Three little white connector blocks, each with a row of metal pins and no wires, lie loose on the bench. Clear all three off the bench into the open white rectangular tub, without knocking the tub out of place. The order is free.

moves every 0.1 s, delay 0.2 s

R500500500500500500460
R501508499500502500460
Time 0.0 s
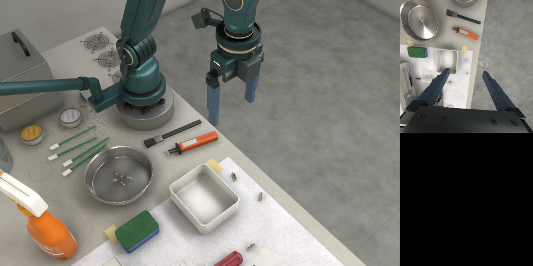C551 R516636375500600500578500563080

R502520498500506500461
R504536496500512500500
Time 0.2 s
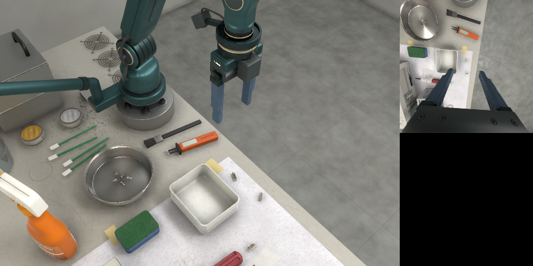C551 R516636375500600500578500563040

R506550494500516500500
R507560493500519500500
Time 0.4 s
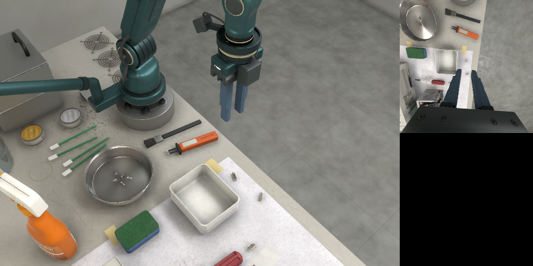C551 R516641374500600500581500559023

R507565493500521500500
R506566493500521500500
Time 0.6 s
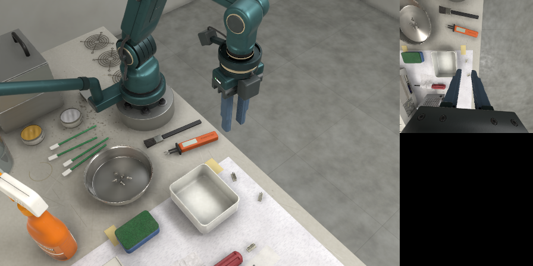C551 R518650373500600500586500550023

R506564494500521500500
R505557495500517500500
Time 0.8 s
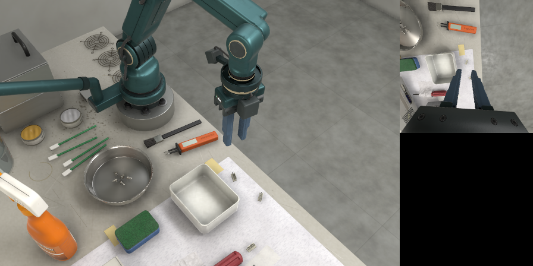C551 R519660372500600500592500540023

R504547496500512500500
R502533497
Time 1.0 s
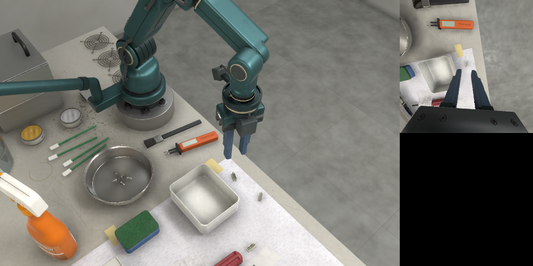C551 R519670371500600500596500530023

hold
R500507500499501499500
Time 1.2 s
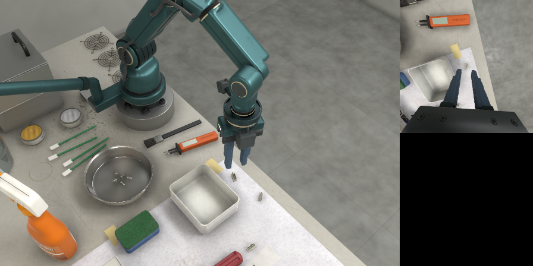C551 R520677370499600501597500525023

R500502500
hold
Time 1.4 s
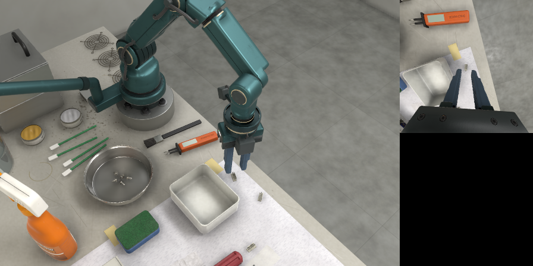C551 R520679370500600500597500524023

R501500500500500500500
hold
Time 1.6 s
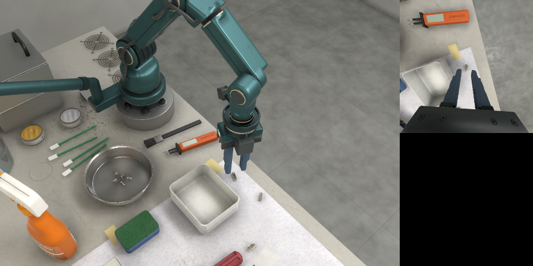C551 R520679370500600500597500524023

hold
R500511500
R500521500
R499524500
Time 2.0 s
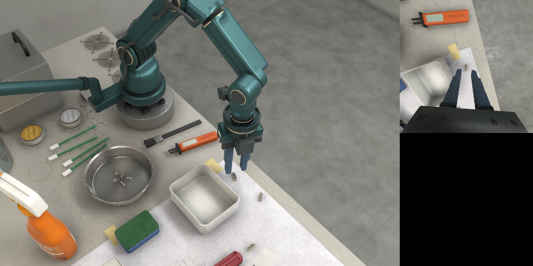C551 R520679370500600500597500524023

R499519500
R500511500
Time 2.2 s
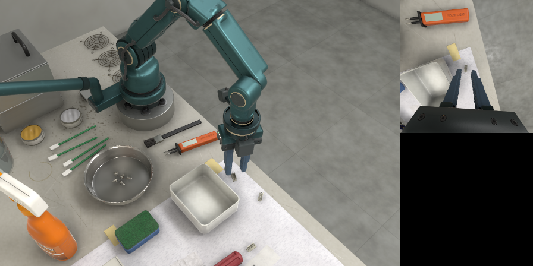C551 R520682370500600500597500524023

hold
hold
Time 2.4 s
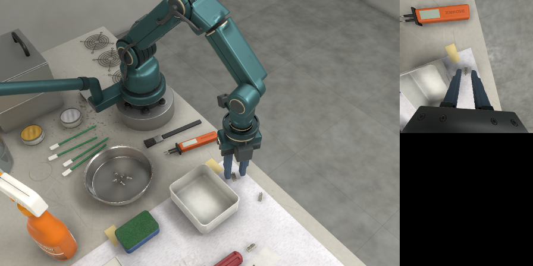C551 R520685370500600500597500524023

hold
R500500500500500500477
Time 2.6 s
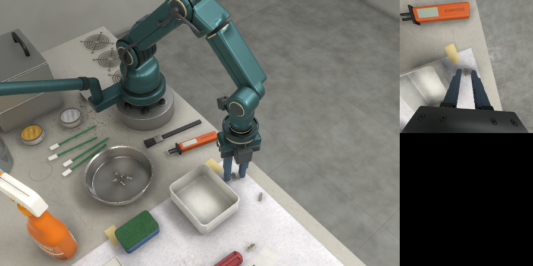C551 R520686370500600500597500524023

hold
hold
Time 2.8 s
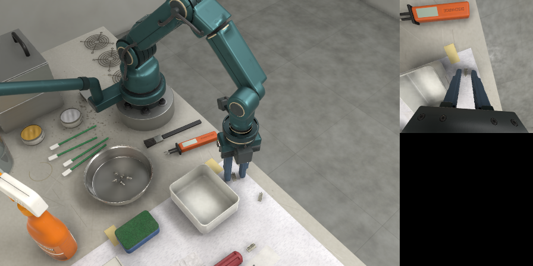C551 R520686370500600500597500524023

hold
hold
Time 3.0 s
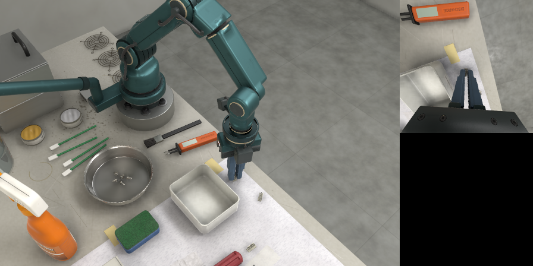C551 R520686370500600500597500524004

hold
R499488500
R498476498
R494461492
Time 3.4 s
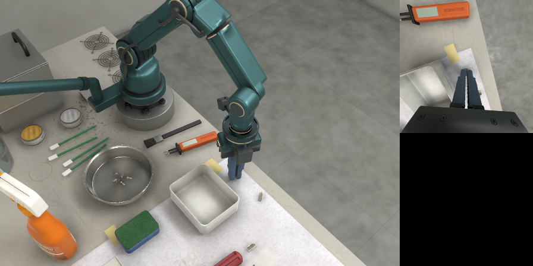C551 R520686370500600500597500524004

R489454484500501500500
R481457473
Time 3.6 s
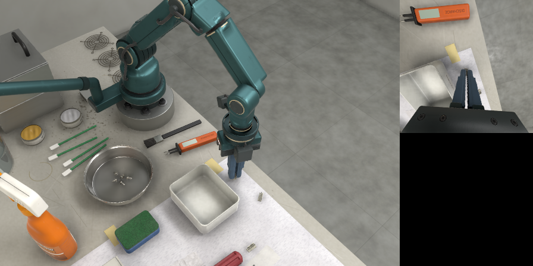C551 R520682370500600500597500524004

R474467463500502501500
R470489457500502501500
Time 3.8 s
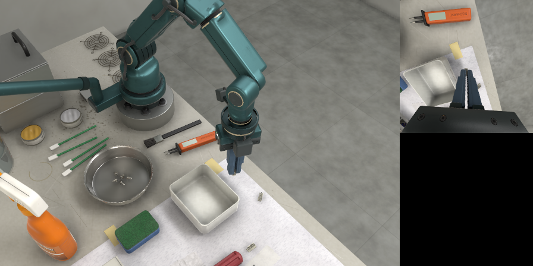C551 R518675367500600500597500524004

R469509456500502501500
R474527464
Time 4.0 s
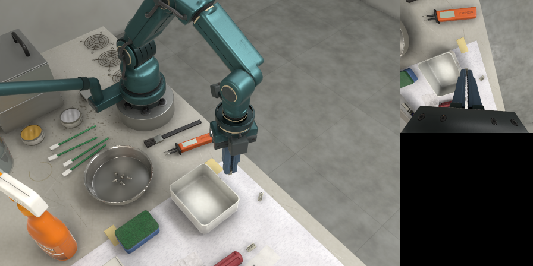C551 R514669361500600500597500523004

R481537473499502500500
R489537484499501500500
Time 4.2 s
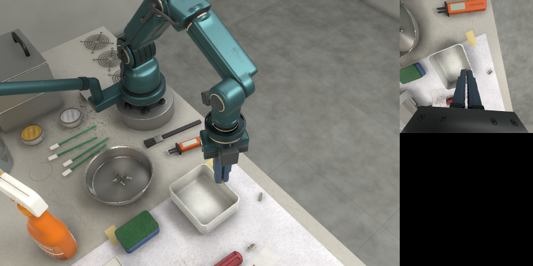C551 R509671354500600501598500522004

R494533491
R498523496
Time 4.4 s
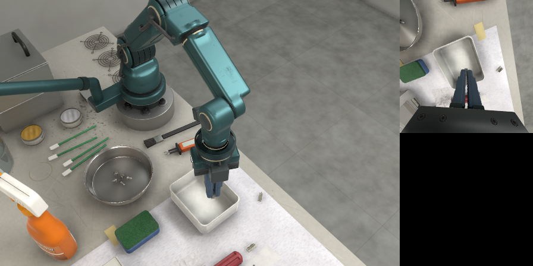C551 R506677350500600501598500521004

R499515499
R500508500
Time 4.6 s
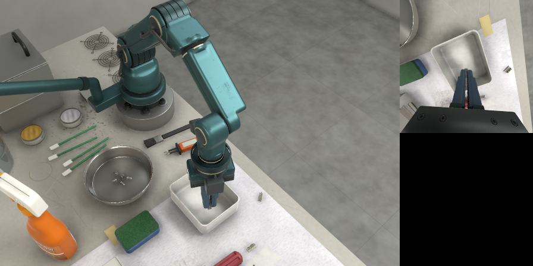C551 R505682349500600500598500521004

R500504500500500500519
hold
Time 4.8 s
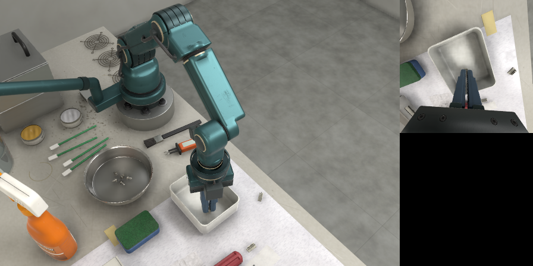C551 R505684349500600500598500521004

hold
hold
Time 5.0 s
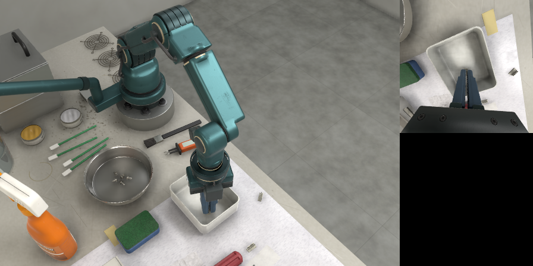C551 R505685349500600500598500521022

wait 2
R500487500
R501473500500502500500
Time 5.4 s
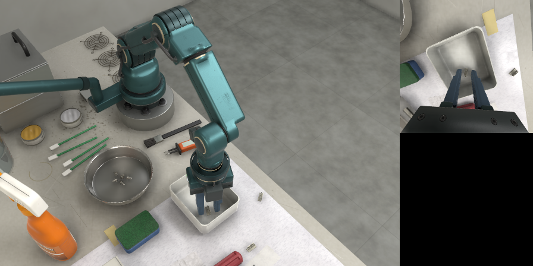C551 R505685349500600500598500521023

R506457501500508500500
R513450504500515500500
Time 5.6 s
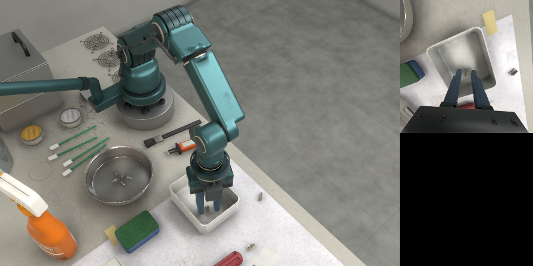C551 R505682349500600500598500520023

R528456509500520500500
R542468513500523500500
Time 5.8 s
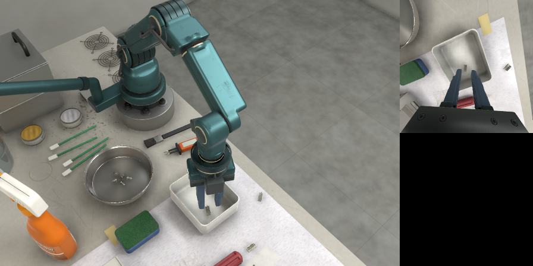C551 R506675349500600500599500514023

R554483517500524500500
R559496518500524500500
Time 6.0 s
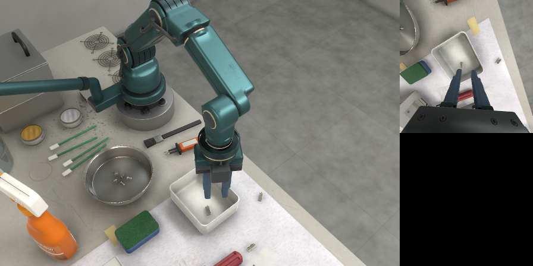C551 R512668351500600500600500502023

R555512517500524500500
R546526514500522499500
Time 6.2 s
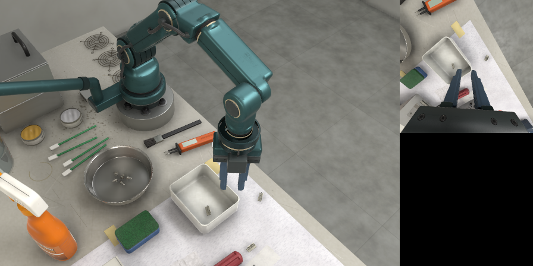C551 R521666353499600500599501489023

R531534509500517499500
R518534505500510499500
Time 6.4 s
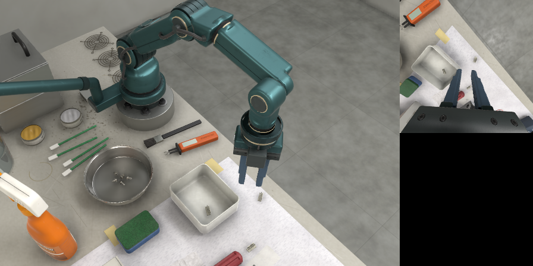C551 R529669356499600500597501476023

R508525502
hold
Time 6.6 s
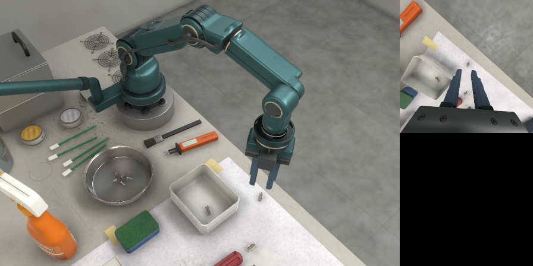C551 R533675357499600500595500469023

hold
hold
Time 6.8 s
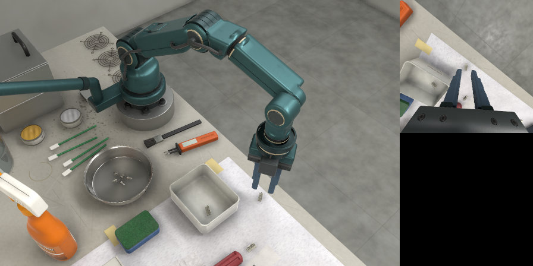C551 R534678357499600500595500468023

hold
hold
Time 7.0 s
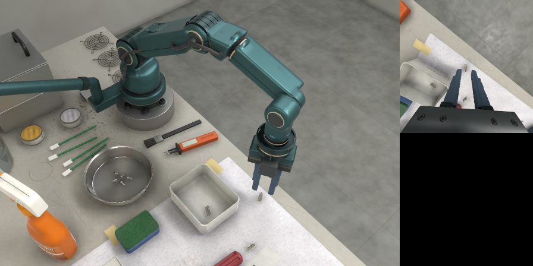C551 R534679357500600500595500468023

R500511500
R500521500500501500500
R499525500
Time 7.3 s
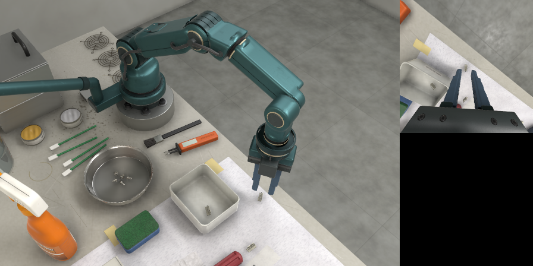C551 R534679357500600500595500468023

R499519500
R500511500
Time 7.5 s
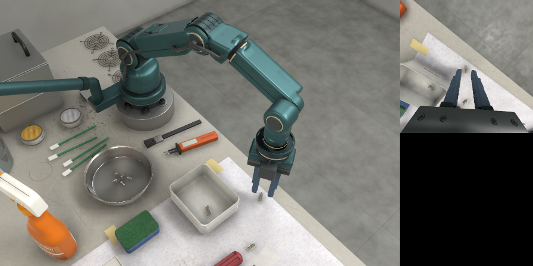C551 R534683357500600500594500467023

hold
hold
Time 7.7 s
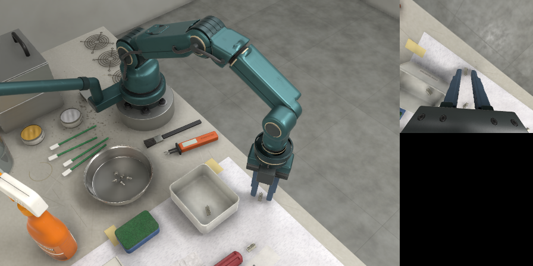C551 R534686357500600500594500467023

hold
R500500500500500500477
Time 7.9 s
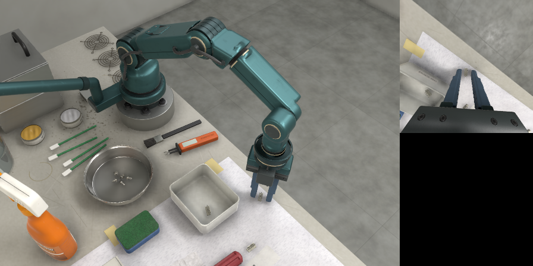C551 R534686357500600500594500467023

hold
hold
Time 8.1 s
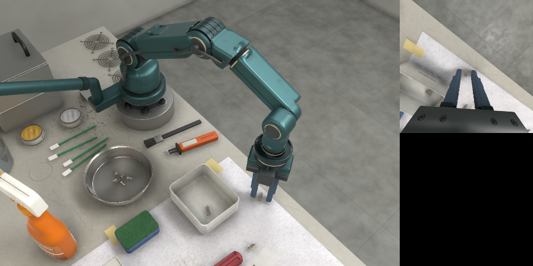C551 R534686357500600500594500467017

hold
hold
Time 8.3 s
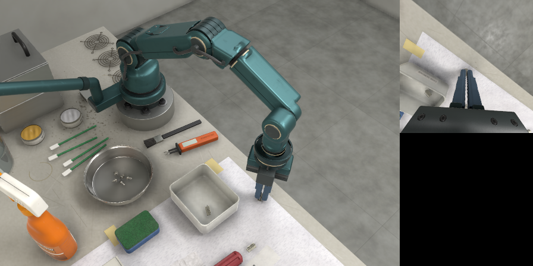C551 R534686357500600500594500467004

hold
R496488500
R491475500
R480462499
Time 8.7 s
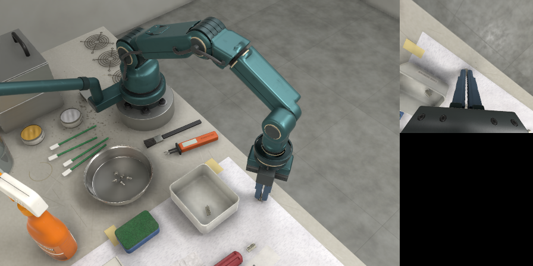C551 R534686357500600500594500467004

R468456499500501500500
R455458500500502500500
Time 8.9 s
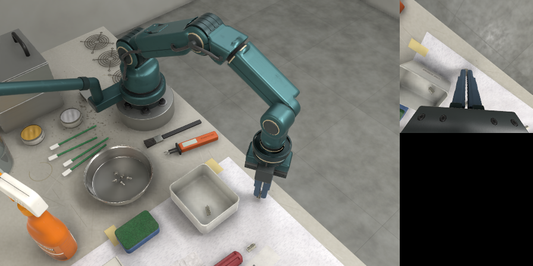C551 R532680357500600500594500467004

R446465500500503500500
R441484500501503501500
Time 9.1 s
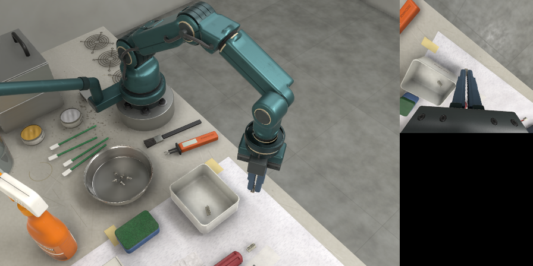C551 R525673357501600500594499466004

R442503500501503501500
R452525500
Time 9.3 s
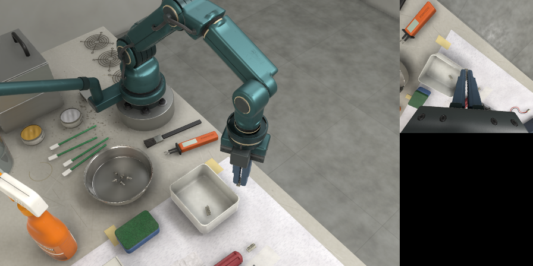C551 R516669357501600500593499464004

R466538500500502501500
R481541500
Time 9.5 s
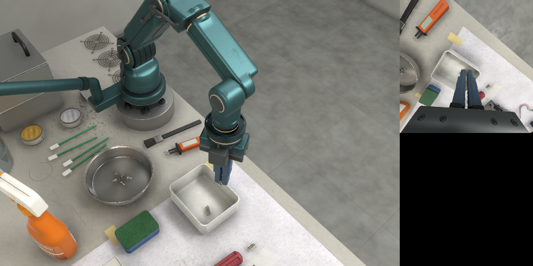C551 R508671357501600500593499463004

R491536500
R496526500
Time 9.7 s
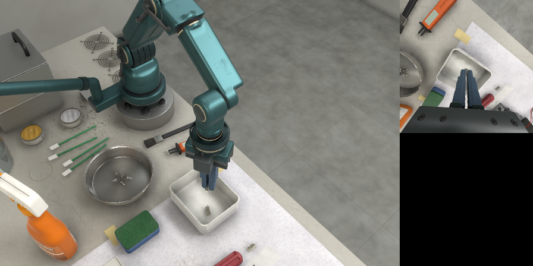C551 R504678357500600500593500462004

R499516500
R500508500
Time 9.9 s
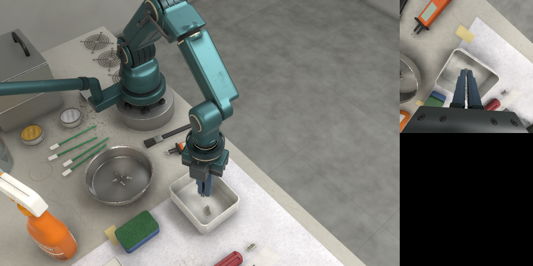C551 R503683357500600500593500462004

R500504500500500500519
hold
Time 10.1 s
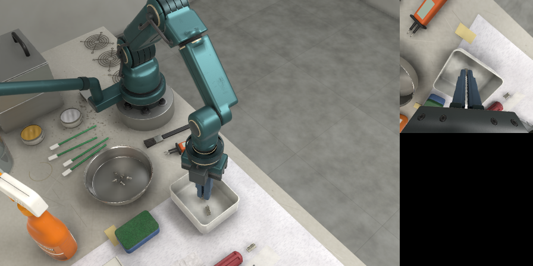C551 R503685357500600500593500462004

R500500500
hold
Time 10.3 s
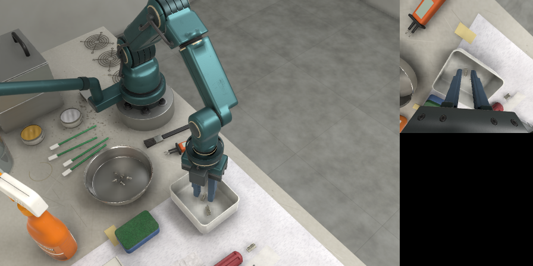C551 R503685357500600500593500462023

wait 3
R501487499500501499500
R503475496499503499500
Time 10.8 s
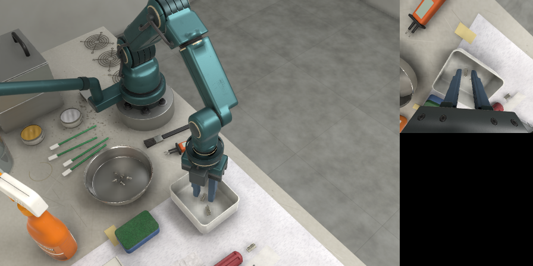C551 R503685357500600500593500462023

R509463489498509497500
R515461482496515496500
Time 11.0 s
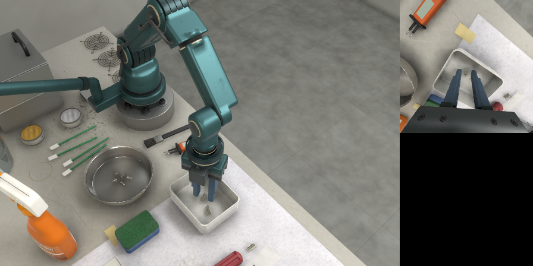C551 R503682357500600500592500461023

R523467473495520494500
R529477466495522493500
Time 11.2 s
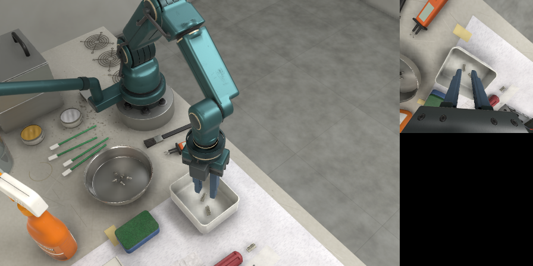C551 R505676354502600498589497455023

R532489461495523493500
R534499459495523493500
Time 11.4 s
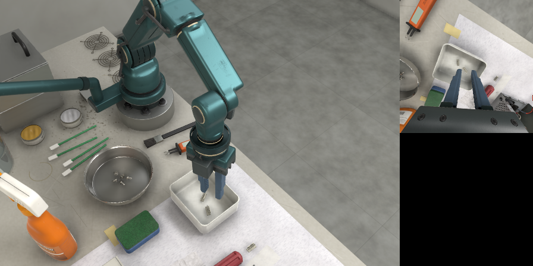C551 R509671349505600495583493445023

R533509460494523493500
R532516461494522493500
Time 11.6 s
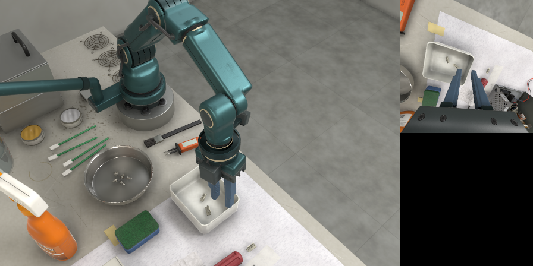C551 R514670343508599492575489435023

R527521467495518494500
R521523474496512496500
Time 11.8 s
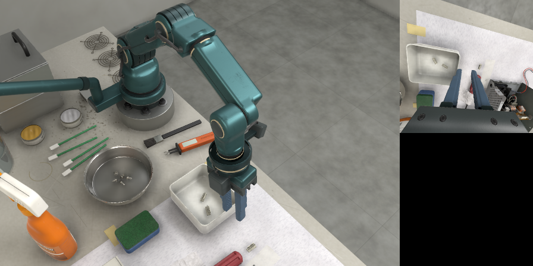C551 R519672337510599488566484427023

R513518484
hold
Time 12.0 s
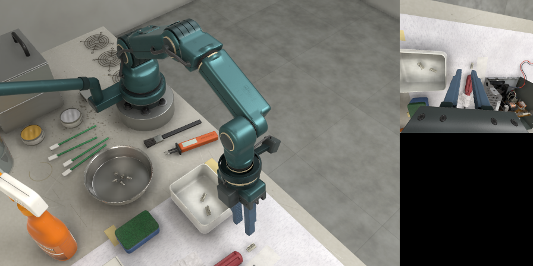C551 R523676332511598485559481422023

R503504497499501499500
hold
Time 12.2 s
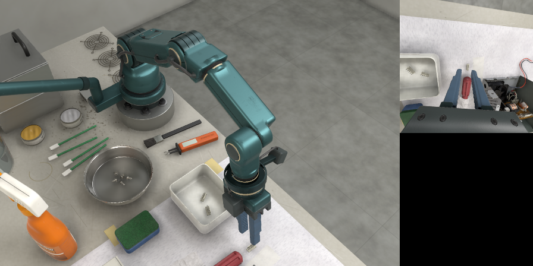C551 R525678330512598483557480421023

hold
hold
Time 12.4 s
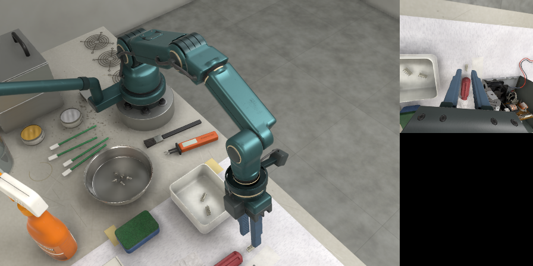C551 R525679330512598483557479420023

R501510498
R502520496
R503524495
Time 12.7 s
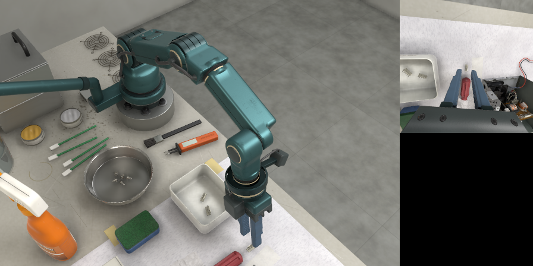C551 R525679330512598483557479420023

R502519496
R501511498
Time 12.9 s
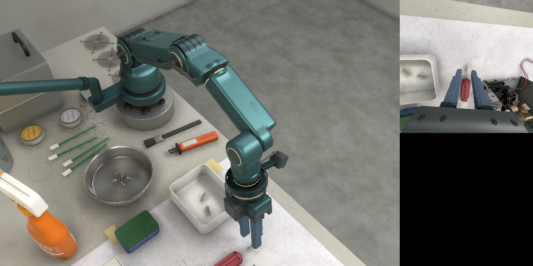C551 R525682329512598483557479420023

hold
hold
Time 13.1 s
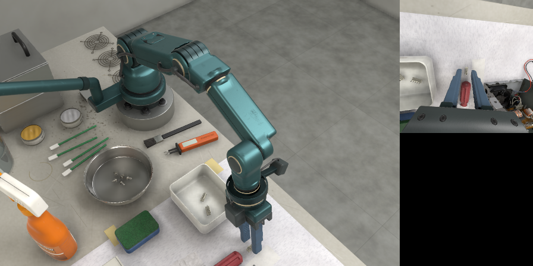C551 R526685329512598483557479420023

hold
R500500500500500500477
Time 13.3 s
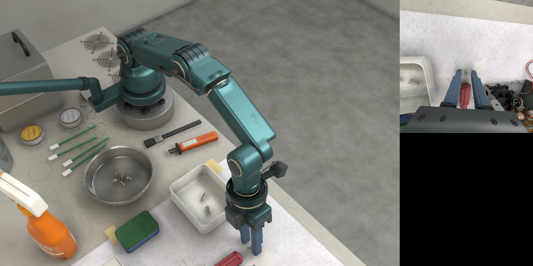C551 R526686329512598483557479420023

hold
hold
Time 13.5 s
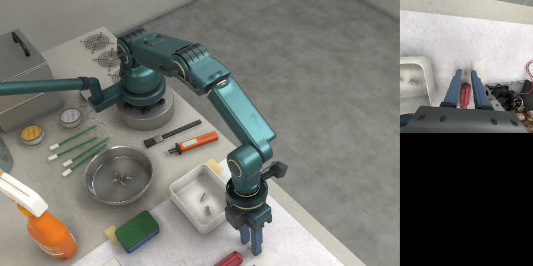C551 R526686329512598483557479420023

hold
hold
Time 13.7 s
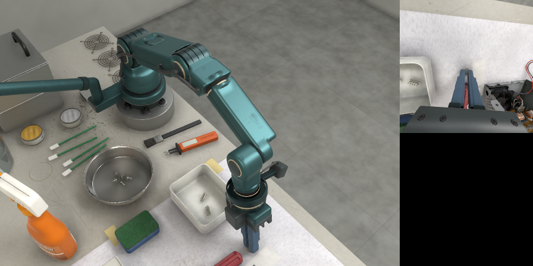C551 R526686329512598483557479420004

hold
R498488502
R494475506501500501500
R485461514503500502500
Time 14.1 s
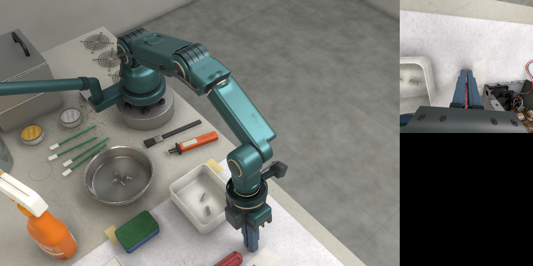C551 R526686329512598483557479420004

R474456522506500504500
R463462531508500505500
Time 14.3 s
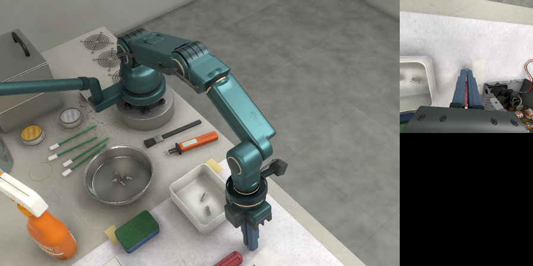C551 R525682330512598483557479420004

R454474537508501506500
R449491542508501506500
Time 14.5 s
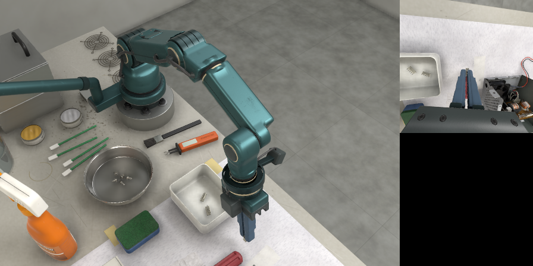C551 R521674333510598486557483420004

R447506542508500506500
R452521539508500506500
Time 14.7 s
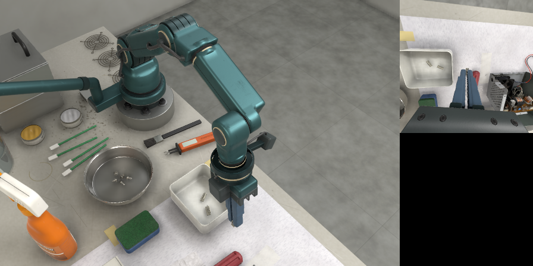C551 R514670339507599490557488419004

R460531532508500505500
R472534523
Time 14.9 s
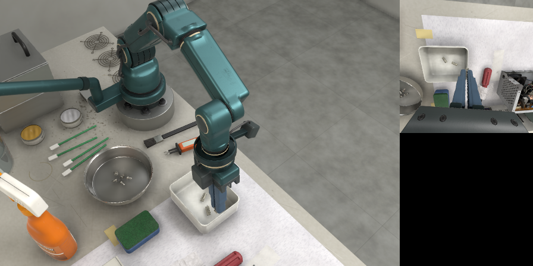C551 R505671345504600494558493419004

R483532513503500502500
R492524506
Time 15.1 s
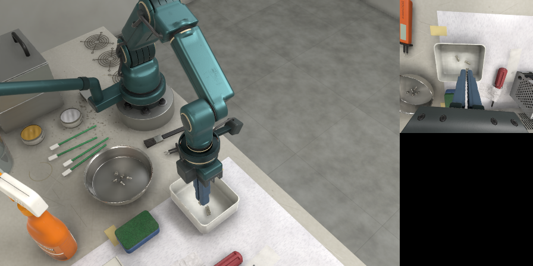C551 R499676351502600498558498418004

R497516502
R499508501
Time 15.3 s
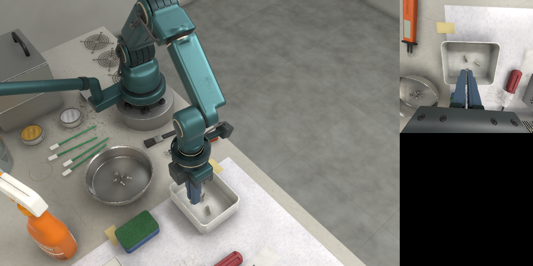C551 R496681353501600500558500418004

R500504500500500500519
hold
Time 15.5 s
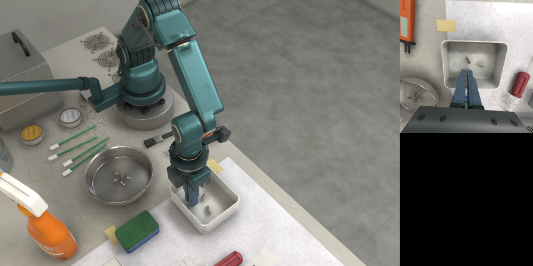C551 R496684353500600500558500418004

hold
R500500500
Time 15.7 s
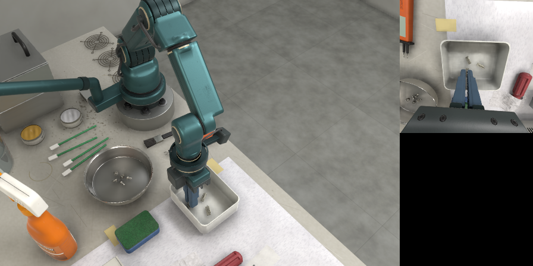C551 R496684353500600500558500418023

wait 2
R500488501
R499476501
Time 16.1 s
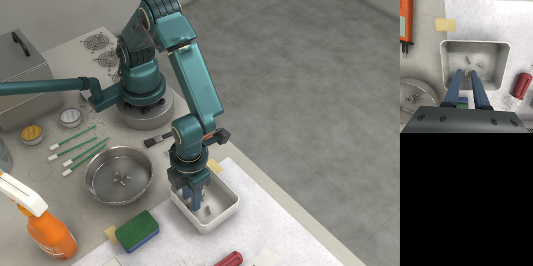C551 R496684353500600500558500418023

R499460503
R498450505
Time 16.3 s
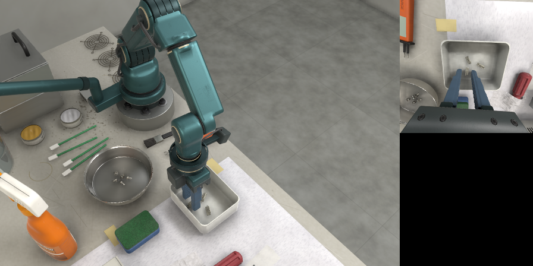C551 R496682353500600500558500418023

R497445507
R496445508500500501540
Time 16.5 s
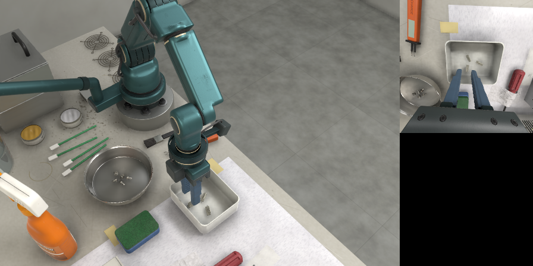C551 R496674354501600500558500418023

R497452508500500501540
R497461506501500501540
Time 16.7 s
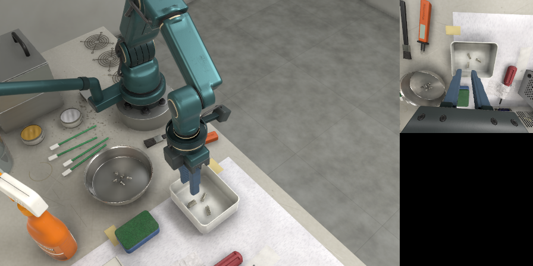C551 R495665355501600500558499418031

R498475504501500500519
R499487502
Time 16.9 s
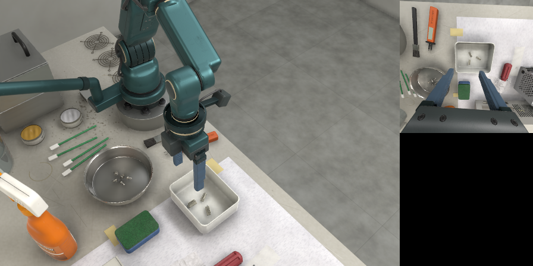C551 R495658356500600500558500418071

hold
hold
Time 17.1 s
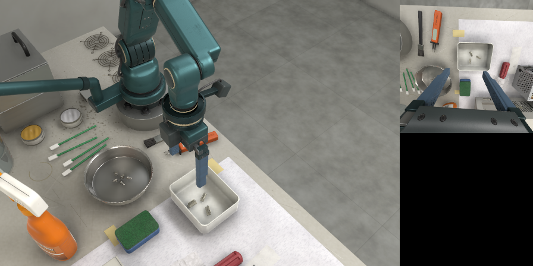C551 R494655356500600500558500418080

hold
hold
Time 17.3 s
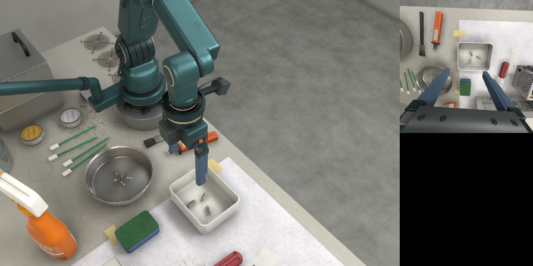C551 R494655357500600500558500418080

hold
hold
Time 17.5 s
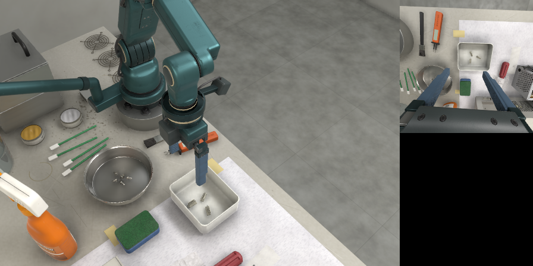C551 R494655357500600500558500418080

hold
hold
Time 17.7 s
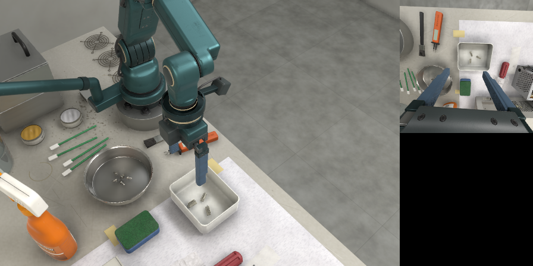C551 R494655357500600500558500418080

hold
hold
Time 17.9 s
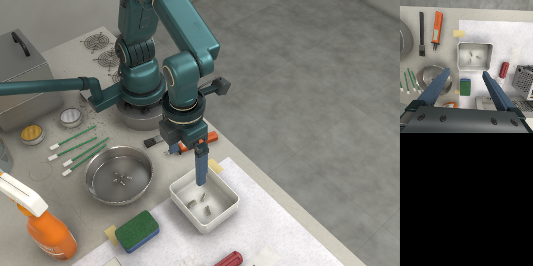C551 R494655357500600500558500418080

done
